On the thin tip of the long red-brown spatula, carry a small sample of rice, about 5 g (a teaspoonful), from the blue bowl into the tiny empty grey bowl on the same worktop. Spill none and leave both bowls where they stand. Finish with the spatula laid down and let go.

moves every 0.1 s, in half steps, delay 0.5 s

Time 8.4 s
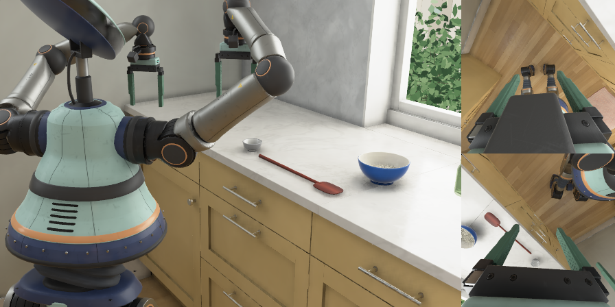C520 R503593615501600500402501520080e523565554 L435613673500600500598500481080e368575660

hold
R500496500 L500496500
R500486500e500486500 L500486500e500486500
R500472500e500470500 L500472500e500470500
R500458500e500460500 L500458500e500460500
R500448500e496454502 L500448500e502454497
R500454500e497456500 L500454500e501458498
R500458500e500458500 L500456500e500458500
R500460500e500458500 L500458500e500458500
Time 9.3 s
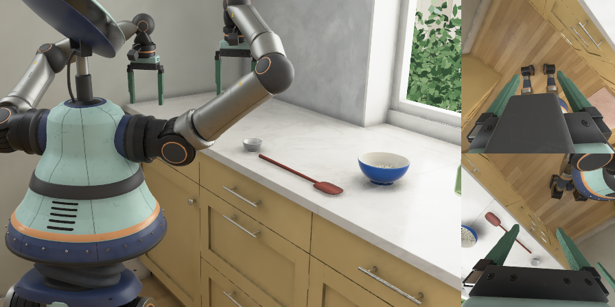C520 R503591615500600500402501520080e523564554 L435611673500600500598500481080e368574660

R500460500e500458500 L500460500e500458500
R500458500e500458500 L500458500e500458500
R500460500e502460501 L500460500e500460500
R500460500e500460500 L500460500e500460500
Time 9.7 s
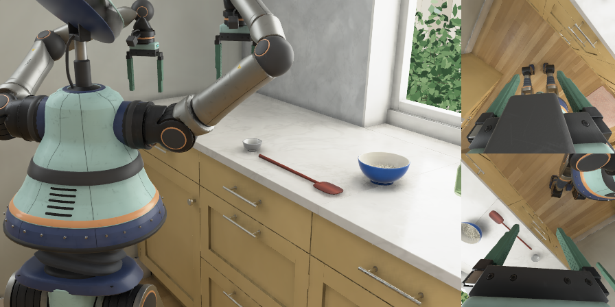C520 R503579615501600500402501520080e522552554 L435599673500600500598500481080e368563660

R500460500e500460500 L500462500e500462500
R500460500e500460500 L500462500e500460500
R500466500e503464500 L500466500e499462502
R500478500e506470499 L500476500e496468505
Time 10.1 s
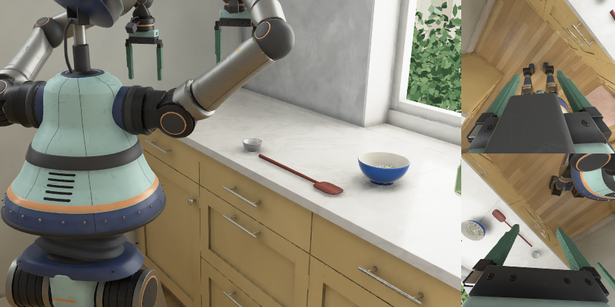C520 R503570615501600500402501520080e522543554 L435590673500600500598500481080e368553660

R500490500
hold
hold
hold
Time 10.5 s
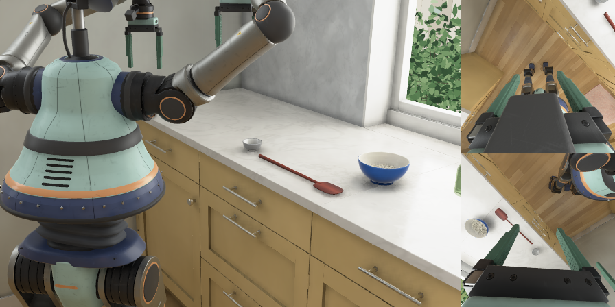C520 R503562615501600500402501520080e523534554 L435582673500600500598500481080e368545660

hold
L500498500
R502500501500502500500
R504502501500504500500
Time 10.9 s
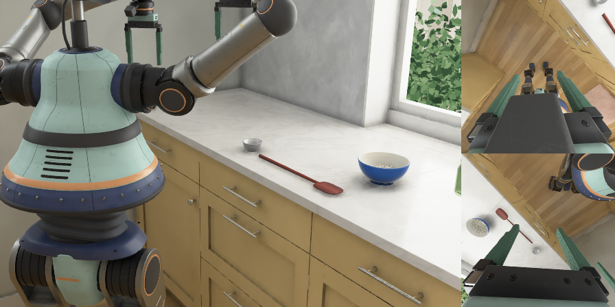C520 R503561615500600500402501520080e523533554 L435581673500600500598500481080e368543660

R507502500502510501500
R509502502502514504500
R513504502502520504500
R518506503502526504500
R520506503501530506500
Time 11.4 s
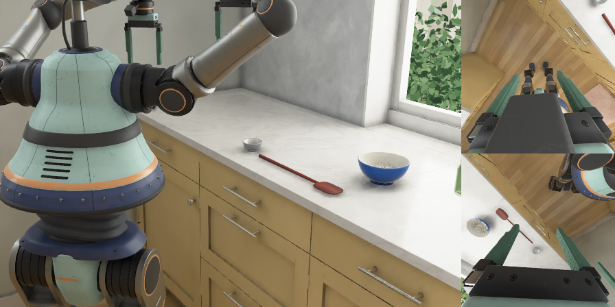C520 R504561615501600500402501521080e523532554 L435581673500600500598500481080e368543660

R525508504501534506500
R526510505501538508500e514522498
R529514504501542508500e517526498
R534518505498548509500e514524495
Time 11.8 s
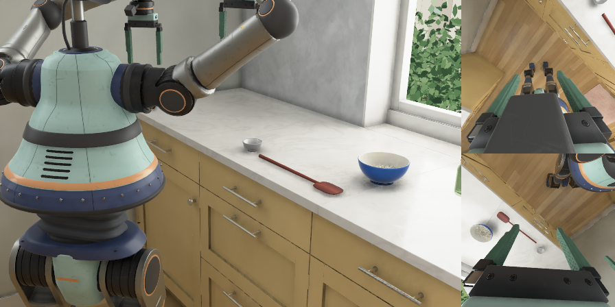C520 R506562615498600501407497535080e524534553 L435581673500600500598500481080e368543660

R535520504497552510500e514524495
R536522505497556510500e516528495
R538526506496560512500e516530495
R538532506495562514500e515532496
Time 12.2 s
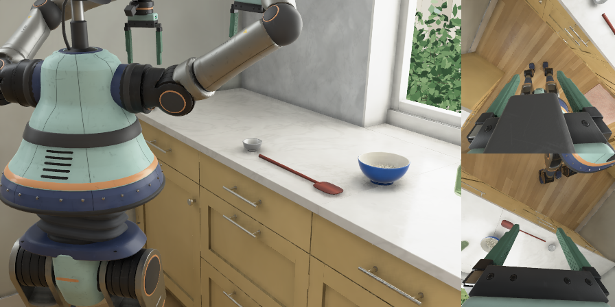C520 R511564616493600503418492557080e526537552 L435581673500600500598500481080e368543660

R538536506492564514500e516534499
R540538507489566514500e516534502
R538544509486568515500e516536505
R537550510484572515500e515536506
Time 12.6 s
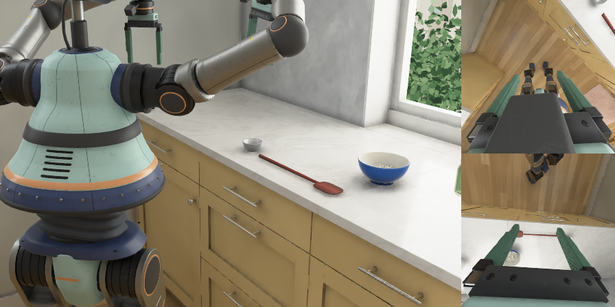C520 R519568617487599506449488585080e529543551 L435580673500600500598500481080e368543660

R536552509481572516500e516538509
R533556510478572513500e516540512
R529560512475572514500e515540514
R525564514472572514500e514540518
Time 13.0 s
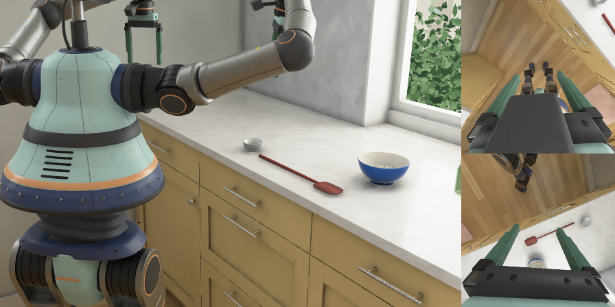C520 R528577618479598508497491600080e533551550 L435581673500600500598500481080e368543660

R522568514469572512500e513540520
R518570516468572509500e511540518
R515570516465572506500e512542527
R511572516462572504500e511538528
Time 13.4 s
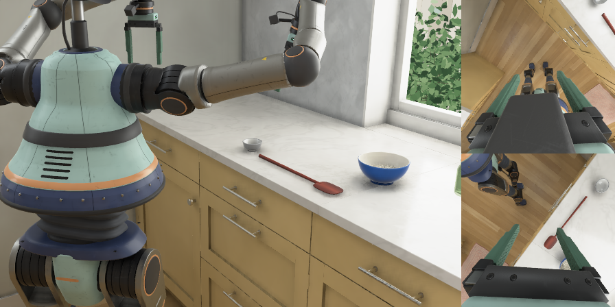C520 R536591620471595506555512582080e537562553 L435581673500600500598500481080e368543660

R507572518460570503500e507534530
R503572520460570500500
R501572518458568496500
R500568517459564492500e504528538 Le500500500
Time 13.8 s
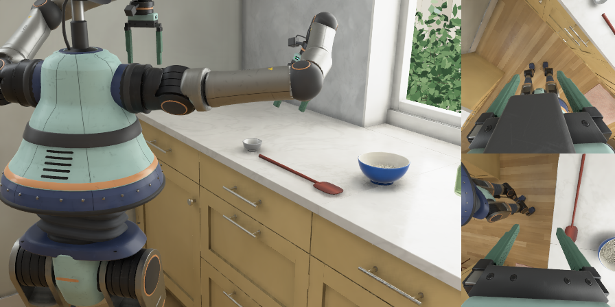C520 R540606623465594501587532536080e540571558 L435580673500600500598500481080e368543660

R497568518458564486500e503524540
R497560518460562483500e501520538
R495560516460560480500e500516543
R498554516462558477500e498516543
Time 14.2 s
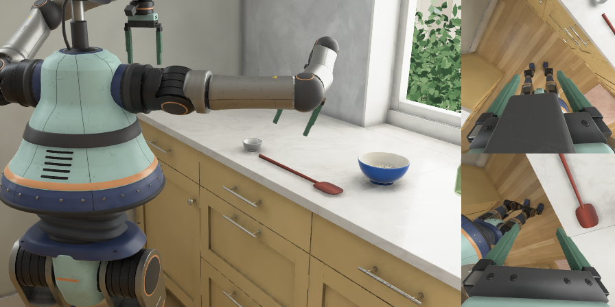C520 R541622627463592491591535478080e542578566 L435581673500600500598500481080e368543660

R498552516463556472500e496514545
R499548514464554468500e495508544
R504540515469552464500e495504544
R505536514473550462500e493506540
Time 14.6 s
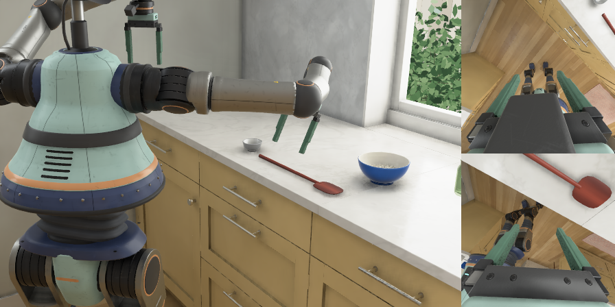C520 R541634630465592481575515436080e542582572 L435581673500600500598500481080e368543660

R505532514474548461500e490506543
R508526513478544459500e490500543
R512522514482544457500e491496536
R515516514485542456500e490498537
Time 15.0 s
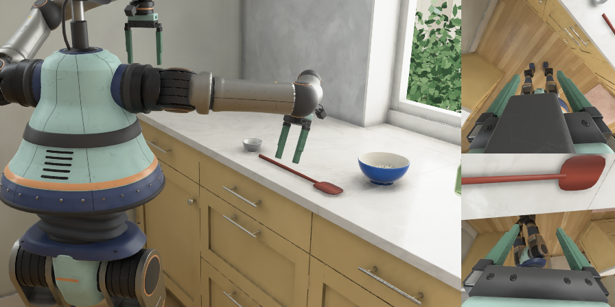C520 R541645634475591468542480411080e541585582 L435581673500600500598500481080e368543660

R518512513490538457500e490494533
R519508514492536457500e490492530
R520504513494534458500e489492532
R520500513496530459500e488490529
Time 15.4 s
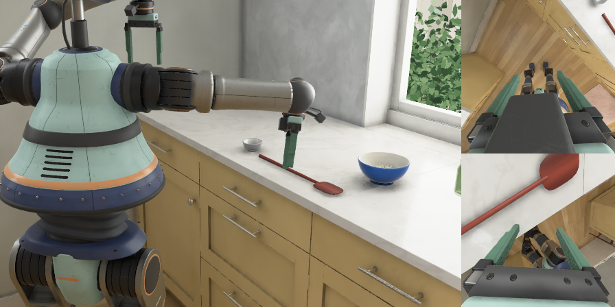C520 R542652637489590457499457410080e539586592 L435581673500600500598500481080e368543660

R520498513498528459500e489490524
R520496513500526460500e489492524
R520492513501522466500e489492524
R519490512504520468500e492490521
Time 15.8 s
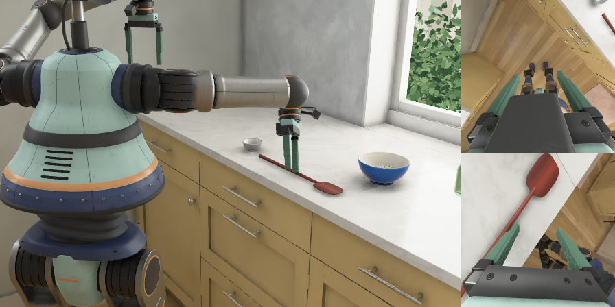C520 R546654640505587451460457419080e537585599 L435581673500600500598500481080e368543660

R517490510504518471500e492492517
R516492509505514474500e494494515
R514492508504512478500e494494511
R511492508504510481500e494492511
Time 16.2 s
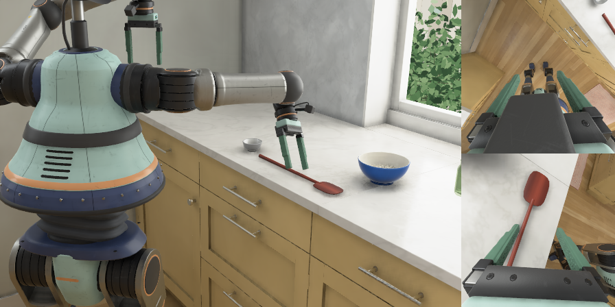C520 R551653643521582447432474432080e534582607 L435581673500600500598500481080e368543660

R510492507504510485500e494494511
R509494504503508490500e496496509
R506496502500504493500
R502500501501500496500
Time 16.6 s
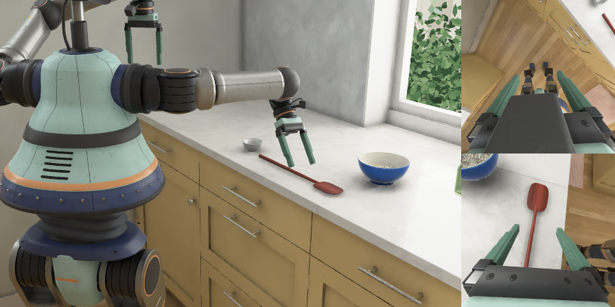C520 R554652644531579446421489439080e533581609 L435581673500600500598500481080e368543660

hold
hold
R501508496500500500460
R502516494499500502460
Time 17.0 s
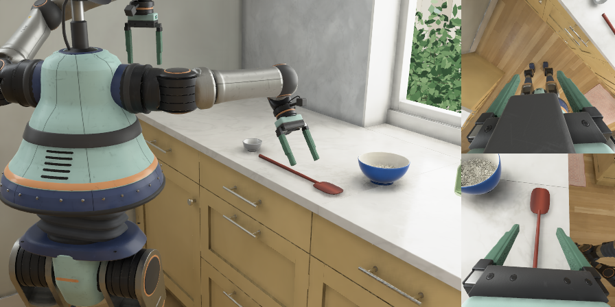C520 R557650646535576446417499445080e532579611 L435580673500600500598500481080e368543660

R503528492497500500460
R500536493500500500462
R501536496500502500500
R501532498
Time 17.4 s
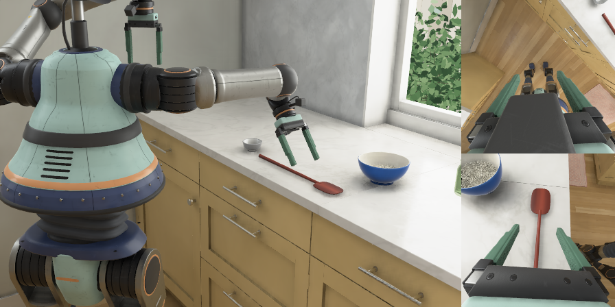C520 R557650646536576446417500444080e532580611 L435581673500600500598500481080e368543660

R500522500
R500512500
R500508500
R500508500
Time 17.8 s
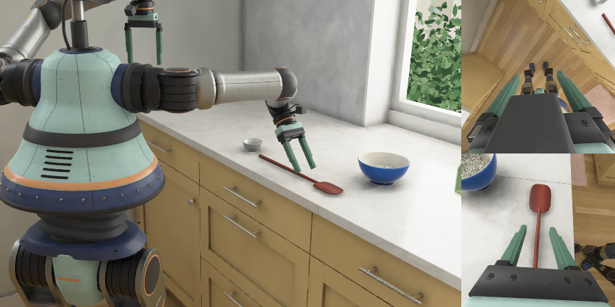C520 R557657644536576445417500445040e531583612 L435581673500600500598500481080e368543660

hold
R500502500
R500502500500500500471
hold
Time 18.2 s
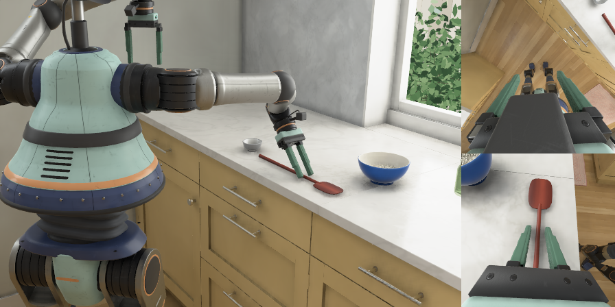C520 R557661644535576445416499445029e531585613 L435581673500600500598500481080e368543660

hold
R498502499
hold
hold
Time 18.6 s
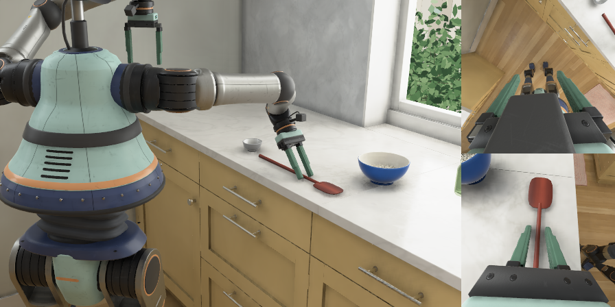C520 R557662644536576445416500445027e531585613 L435581673500600500598500481080e368543660

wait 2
R500478500
R501450498500498500500
R505420496502492501500
R509402492505484504500
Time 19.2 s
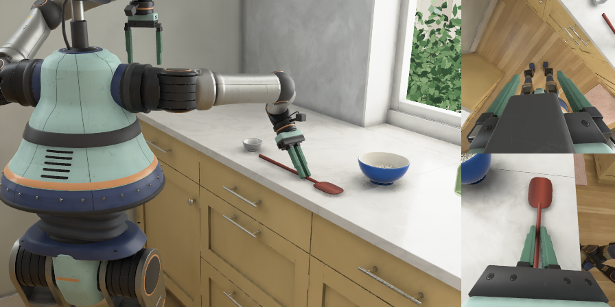C520 R557662644536576445416500445010e531585613 L435581673500600500598500481080e368543660

R514410488506476505500
R520424483507468508500
R523448482506466509500
R523468482506466509500
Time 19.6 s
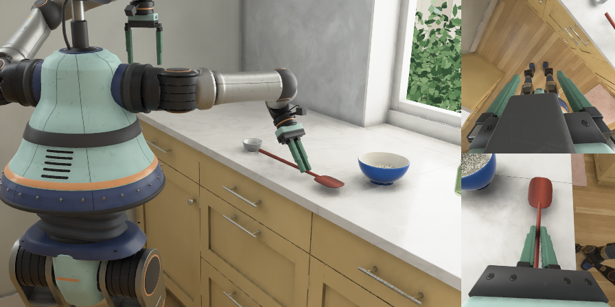C520 R557652644537576447418500443010e533580609 L435581673500600500598500481080e368543660

R523480482506464509500
R523484482506464509500
R525486484506464509500
R525488484504466511500
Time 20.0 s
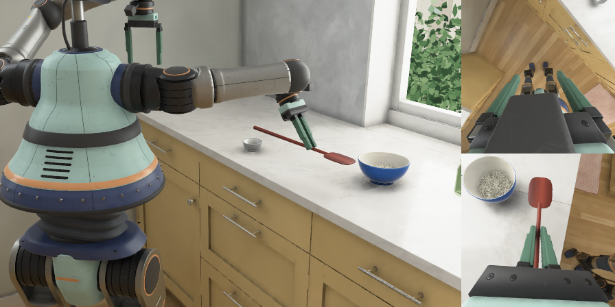C520 R561636641542580458430499428010e538574598 L435581673500600500598500481080e368543660

R524486485504466511500
R524486485504464511500
R525486484504464511500
R525486484502464511500
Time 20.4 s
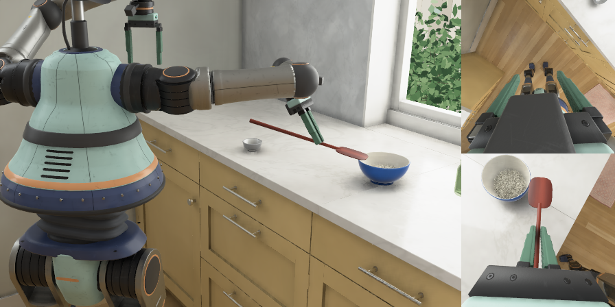C520 R566632637546585474452499412010e541574584 L435581673500600500598500481080e368543660

R525486486502464511500
R524488488502464511500
R524490485499464512500
R525492486499464512500
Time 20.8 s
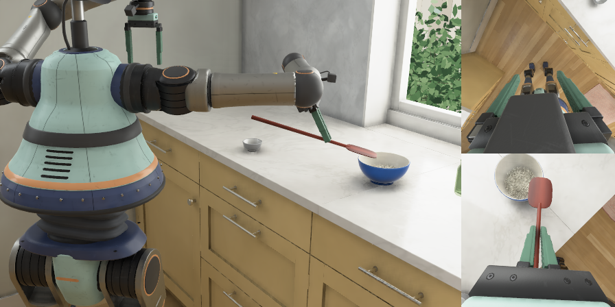C520 R572628633543590491481499402010e542576568 L435581673500600500598500481080e368543660

R526498489497464510500
R526504489497464510500
R522512491498468509500
R519516492498472509500
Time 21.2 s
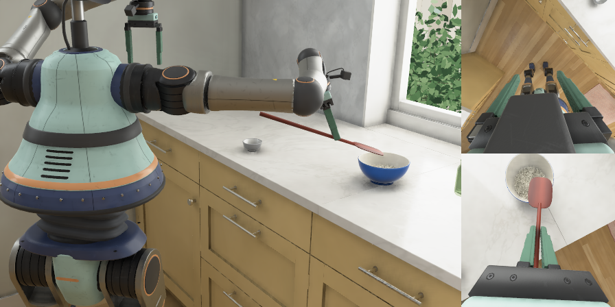C520 R577626630535594502508499400010e541578560 L435581673500600500598500481080e368543660

R512512494496480505500
R505506496499488502500
R501502498
hold
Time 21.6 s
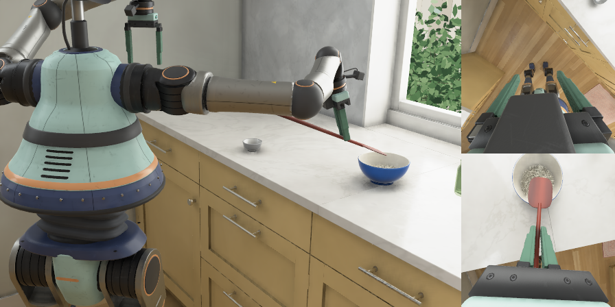C520 R582626628527596508531499405010e540579558 L435581673500600500598500481080e368543660

hold
R506490499490500513500
R510482500484500525500
R509486504483500530500
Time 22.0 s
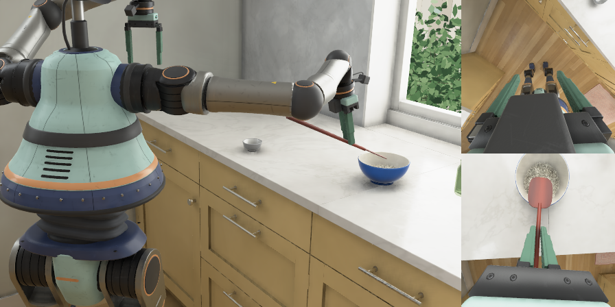C520 R584628627522597510543499410010e540579557 L435581673500600500598500481080e368543660

R509496504484500528500
R509506504486500525500e498474576
R509514504489502522500
R514522505495502514500
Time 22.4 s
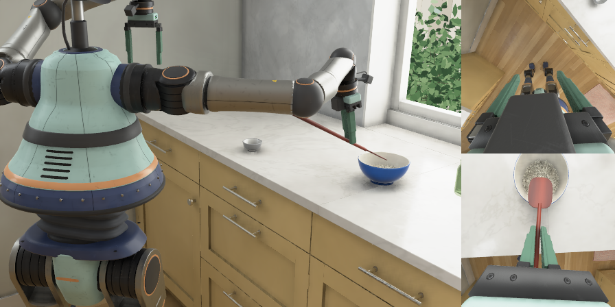C520 R585626626513599504543498410010e541577563 L435581673500600500598500481080e368543660

R515534506
R516540505503500492500
R515540506508500483500
R516540505512500474500
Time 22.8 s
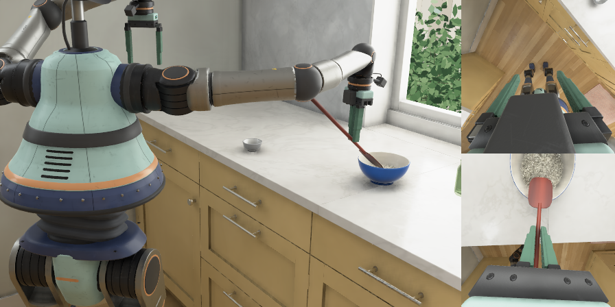C520 R587627627495600495543498410010e542573576 L435581673500600500598500481080e368543660

R517536508516500469500
R516526509517500468500
R516518509518500466500
R514512508518500466500
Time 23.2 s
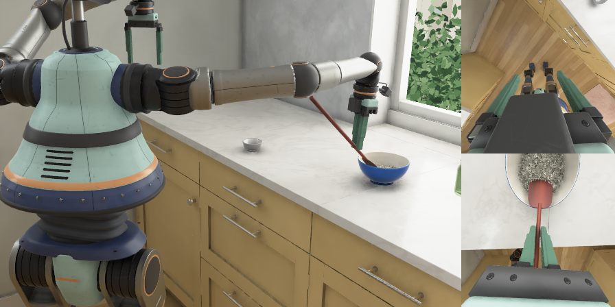C520 R590634628494600495543498410010e541573584 L435581673500600500598500481080e368543660

R511510506517500468500
R509506504517500470500
R503504502515498474500
R494502498512498477500
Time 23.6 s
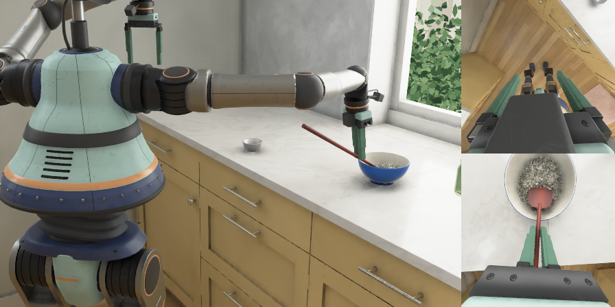C520 R594642630521597507543497410010e542578567 L435581673500600500598500481080e368543660

R485502494510500480500
R480500490508500483500
R480498490508500486500
R483498492507500488500
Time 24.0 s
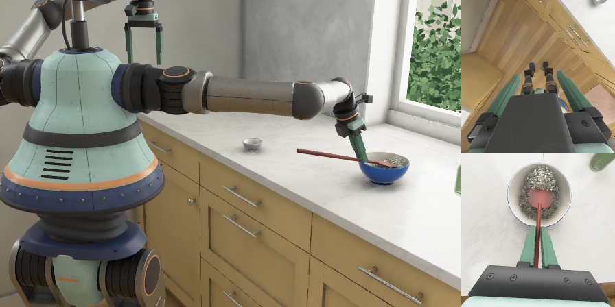C520 R596643631541589518543498410010e540580558 L435581673500600500598500481080e368543660

R486498492506500489500
R489496494e494510488
R492494497501500498500
R496496499501500498500
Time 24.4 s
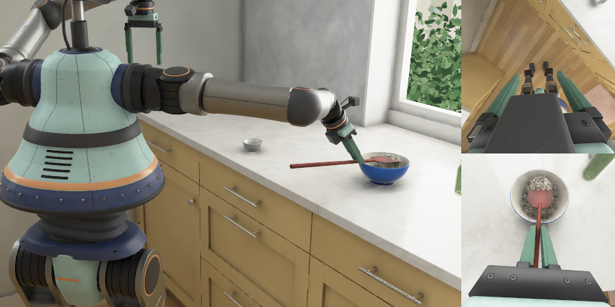C520 R593643630554581524543498410010e538581550 L435581673500600500598500481080e368543660

hold
hold
hold
hold
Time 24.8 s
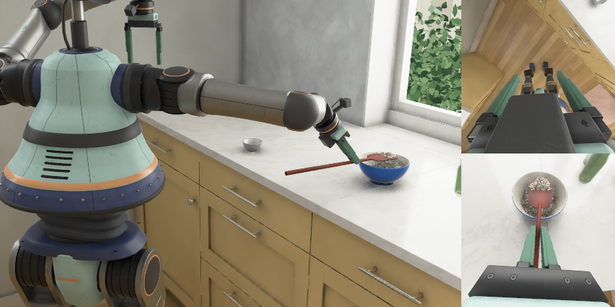C520 R590642629559576527543499410010e536583545 L435581673500600500598500481080e368543660

hold
hold
hold
hold
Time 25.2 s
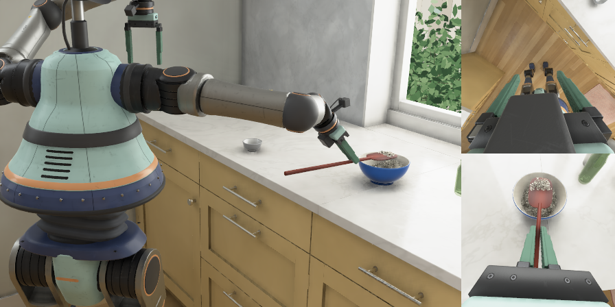C520 R590642628560576527543499410010e536583545 L435581673500600500598500481080e368543660

hold
R497500500
R490500503500496500500
R484498505500494500500
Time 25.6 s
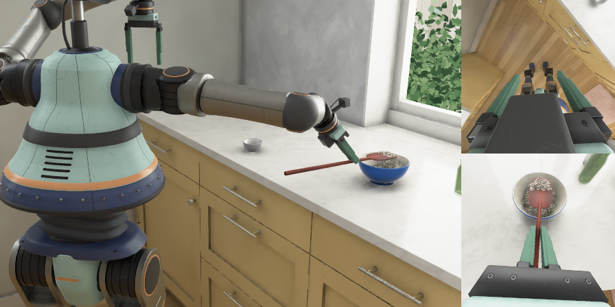C520 R590642629560576527543499410010e536583545 L435581673500600500598500481080e368543660

R474494508500490500500
R467494510500488500500
R459492512500484500500
R454492515499482502500
R450494517499480502500
R450498517500480500500
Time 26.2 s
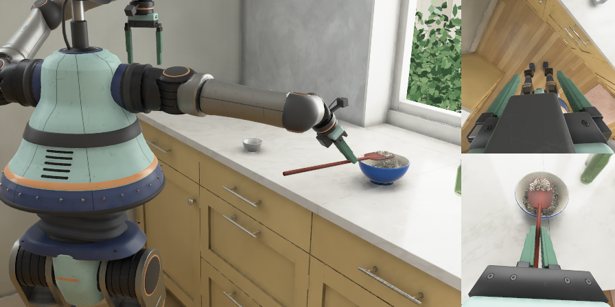C520 R587642630559575529546499411010e535583544 L435581673500600500598500481080e368543660

R451500519500480500500
R451500519500480500500e496508495
R452502521500480500500
R452502521500480500500
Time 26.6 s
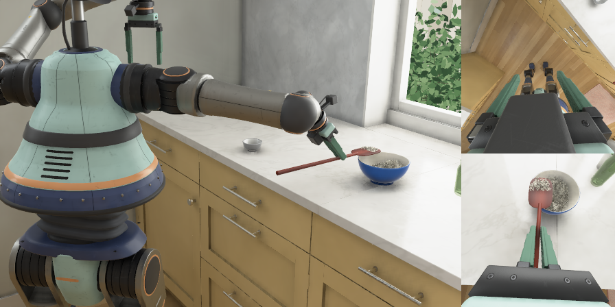C520 R579640632555576535555498417010e535583542 L435581673500600500598500481080e368543660

R452506521500480500500
R453506523502480501500
R456508522500480503500
R455510524500480500500
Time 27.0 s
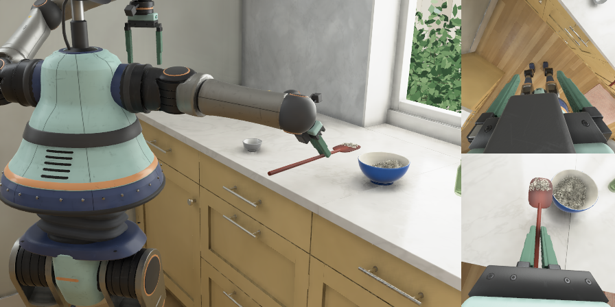C520 R568640636549576543567498426010e534583540 L435581673500600500598500481080e368543660

R455512524500480500500
R456512525500480500500
R456512525500480500500
R455512526500480500500
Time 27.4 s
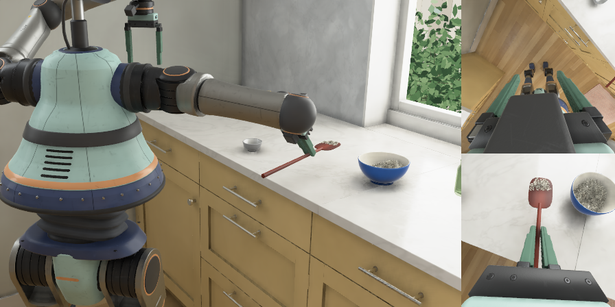C520 R558641641542576550577498437010e534583541 L435581673500600500598500481080e368543660

R457514528500480500500
R460514527500480500500
R460512527502480501500
R458512529502480501500
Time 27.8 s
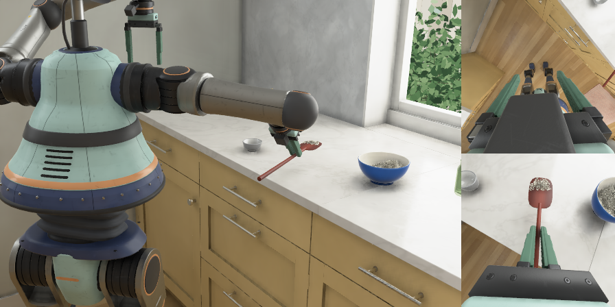C520 R547644647533576556587498451010e536581546 L435581673500600500598500481080e368543660

R460512530500480500500
R460510530499480502500
R459510532499480502500
R460508533500482500500
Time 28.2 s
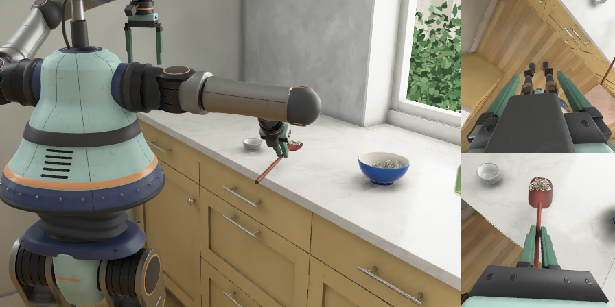C520 R538647654524576561594499465010e538580551 L435581673500600500598500481080e368543660

R463506530500482500500
R470504527500484500500
R475502524500488500500
R478500519500490500500
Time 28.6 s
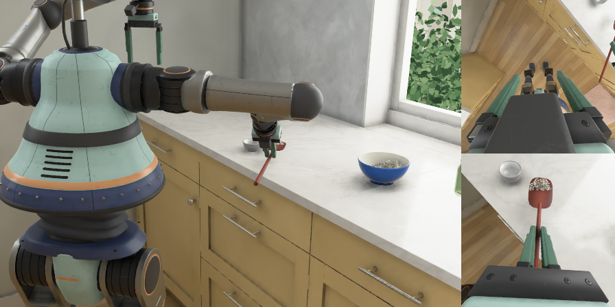C520 R530649659515576563598499478010e540580557 L435581673500600500598500481080e368543660

R484500515500492500500
R490500510500494500500
R494500505
hold
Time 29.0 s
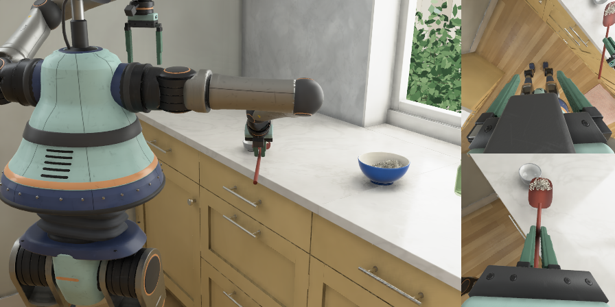C520 R522651667505576565600499492010e542579567 L435581673500600500598500481080e368543660

hold
hold
R498498506
R498498513498498499500
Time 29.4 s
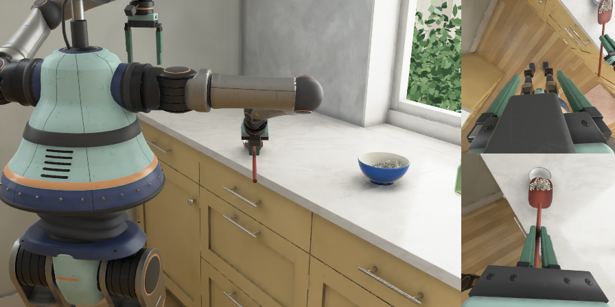C520 R519651670502576565600499497010e542579569 L435581673500600500598500481080e368543660

R500498520497498498500
R501496526494500498500
R500494527492502501500
R501494528490500500500
R502494524487500500500e496484542 Le501500498
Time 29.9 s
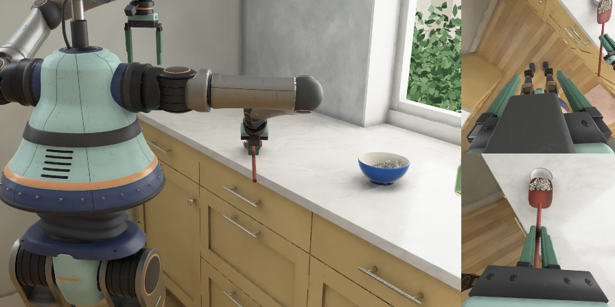C520 R518651670502576565600500498010e542579570 L435581673500600500598500481080e368543660

R502490521484500501500
R502486517483500500500
R499486512483500500500
R498484509483500500500
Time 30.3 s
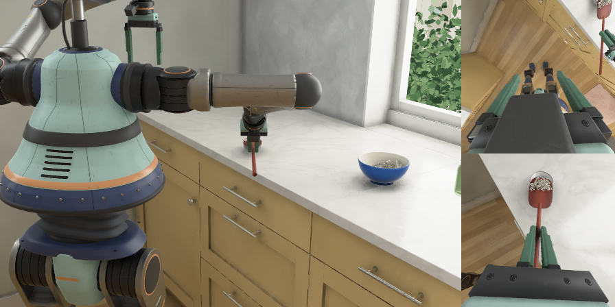C520 R518650676502580560600499498010e542578579 L435581673500600500598500481080e368543660

R500484507483500500500
R501486506483500500500
R501484506483500500500
R501484506484500501500
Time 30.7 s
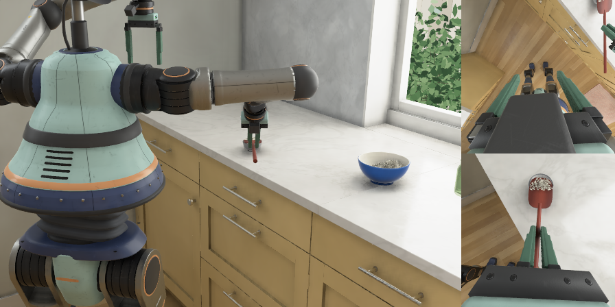C520 R518648681502586550600499498010e541574588 L435581673500600500598500481080e368543660

R499486504486500499500
R499486504486500499500
R501484506487500500500
R501482506487500500500
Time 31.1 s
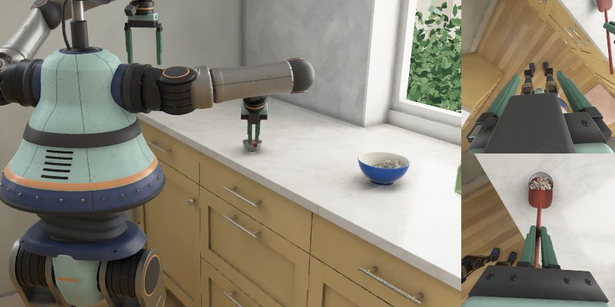C520 R519645682502592538600499498010e539571594 L435581673500600500598500481080e368543660

R501480506486500499500
R501478506486500499500
R499480504486500499500
R499488502490500500500
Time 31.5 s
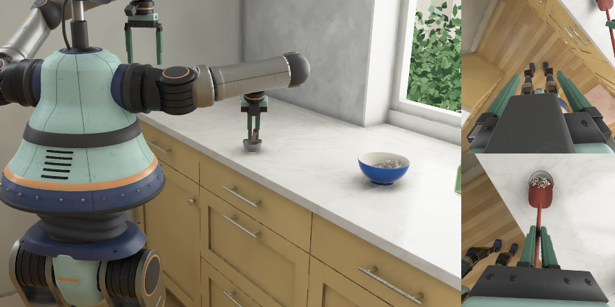C520 R518642683501596528600499498010e537569600 L435581673500600500598500481080e368543660

hold
hold
hold
R509490502506500499500
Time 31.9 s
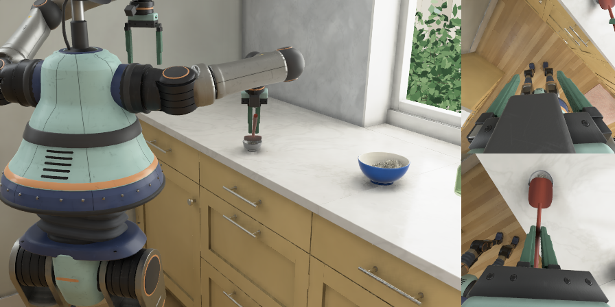C520 R519637684501598517600499498010e534567606 L435581673500600500598500481080e368543660

R516482505513500500500
R531490508522500501500
R545508514530500500500
R550526517534500501500
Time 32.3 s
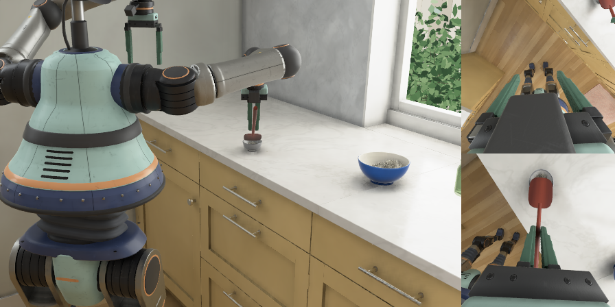C520 R518637685501599514600499498010e533566607 L435581673500600500598500481080e368543660

R548536519534500501500
R549540521536500499500
R549546524536500499500e509520472
R546558525533500500500e506524485
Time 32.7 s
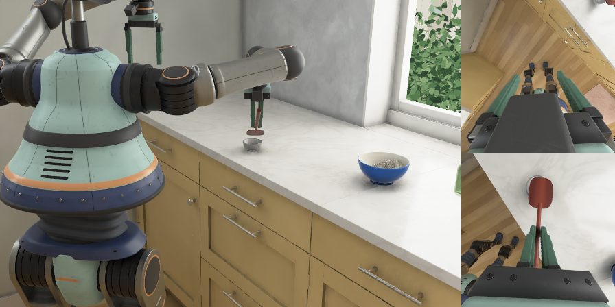C520 R524635686501597526600499498010e537568599 L435581673500600500598500481080e368543660

R540568523527502500500e501528498
R526568515518502499500
R513560510510500500500
R505540504
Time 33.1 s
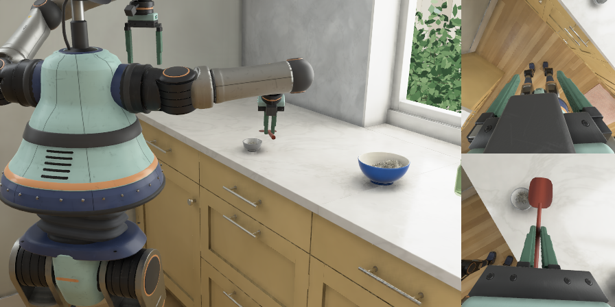C520 R533642690501588547600499498010e540573592 L435581673500600500598500481080e368543660

R500520500
R498510499
R500506500
R500504500
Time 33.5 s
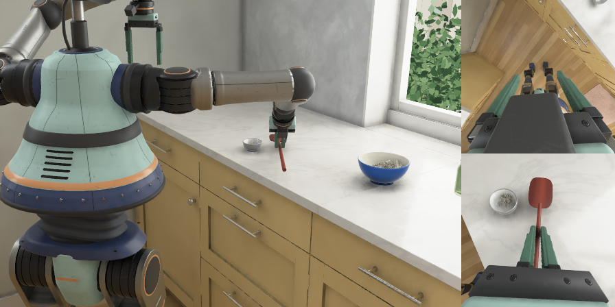C520 R541655694502577564600499498010e540579591 L435581673500600500598500481080e368543660

hold
hold
R500500500501500498519
hold
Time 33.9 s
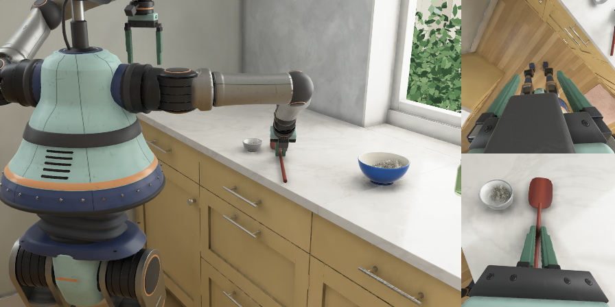C520 R542661694502576565600499498010e540581593 L435581673500600500598500481080e368543660

hold
hold
R500498500
R499486494499500502500
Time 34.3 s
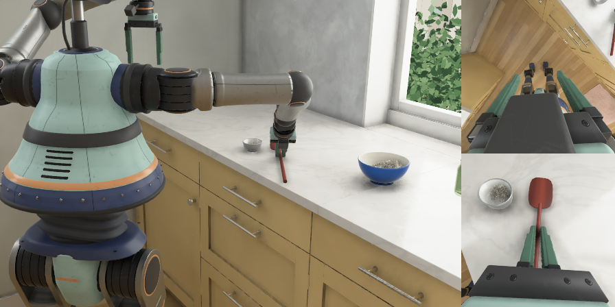C520 R542662694502576565600499498013e539581593 L435581673500600500598500481080e368543660

R500468490499500502540
R502442481499500502540
R499420474500500500540
R499408472500500500540
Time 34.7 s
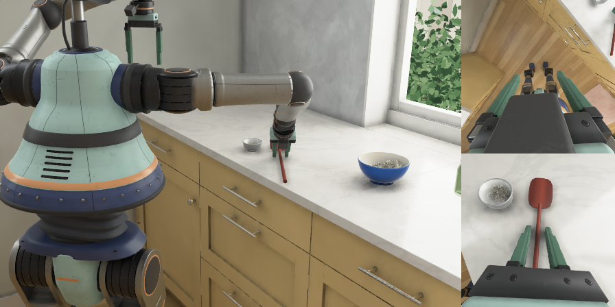C520 R542662694502576565600499498029e539581593 L435581673500600500598500481080e368543660

R499412474500500500533
R500432480
R500460487
R501480496
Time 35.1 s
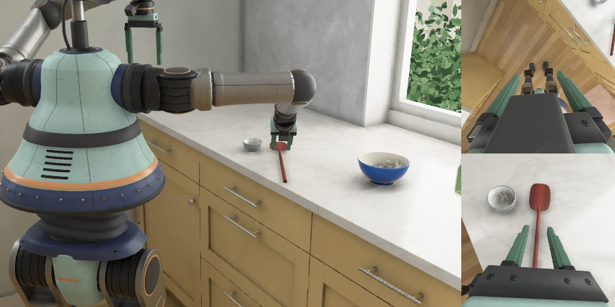C520 R542650690502576565600499498047e541578585 L435581673500600500598500481080e368543660

R500494500
hold
hold
hold
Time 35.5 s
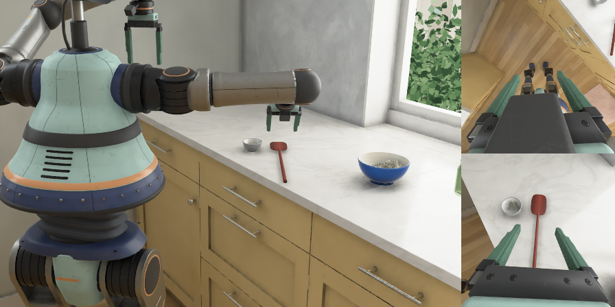C520 R542635686502576565600499498080e542576577 L435581673500600500598500481080e368543660

hold
hold
hold
hold
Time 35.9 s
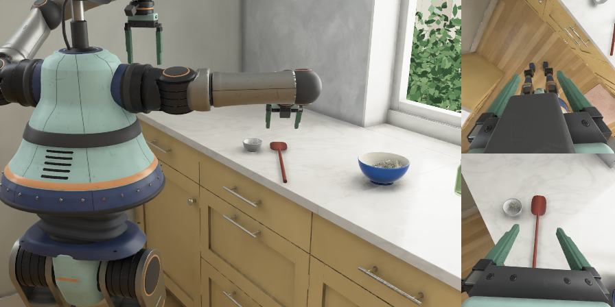C520 R542634686502576565600499498080e542576577 L435581673500600500598500481080e368543660

hold
hold
hold
hold
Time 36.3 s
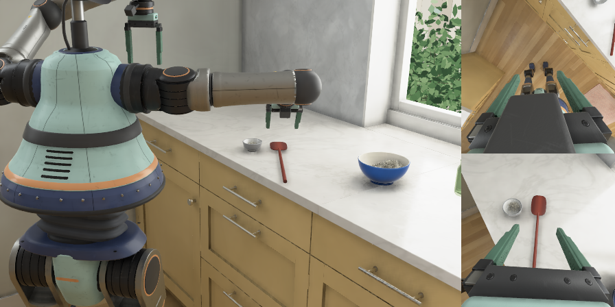C520 R542634686502576565600499498080e542576577 L435581673500600500598500481080e368543660

hold
hold
hold
hold
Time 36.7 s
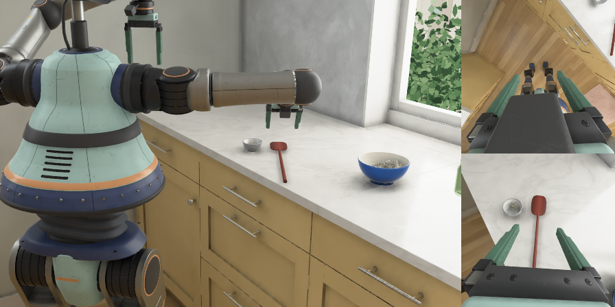C520 R542634686502576565600499498080e542576577 L435581673500600500598500481080e368543660

done
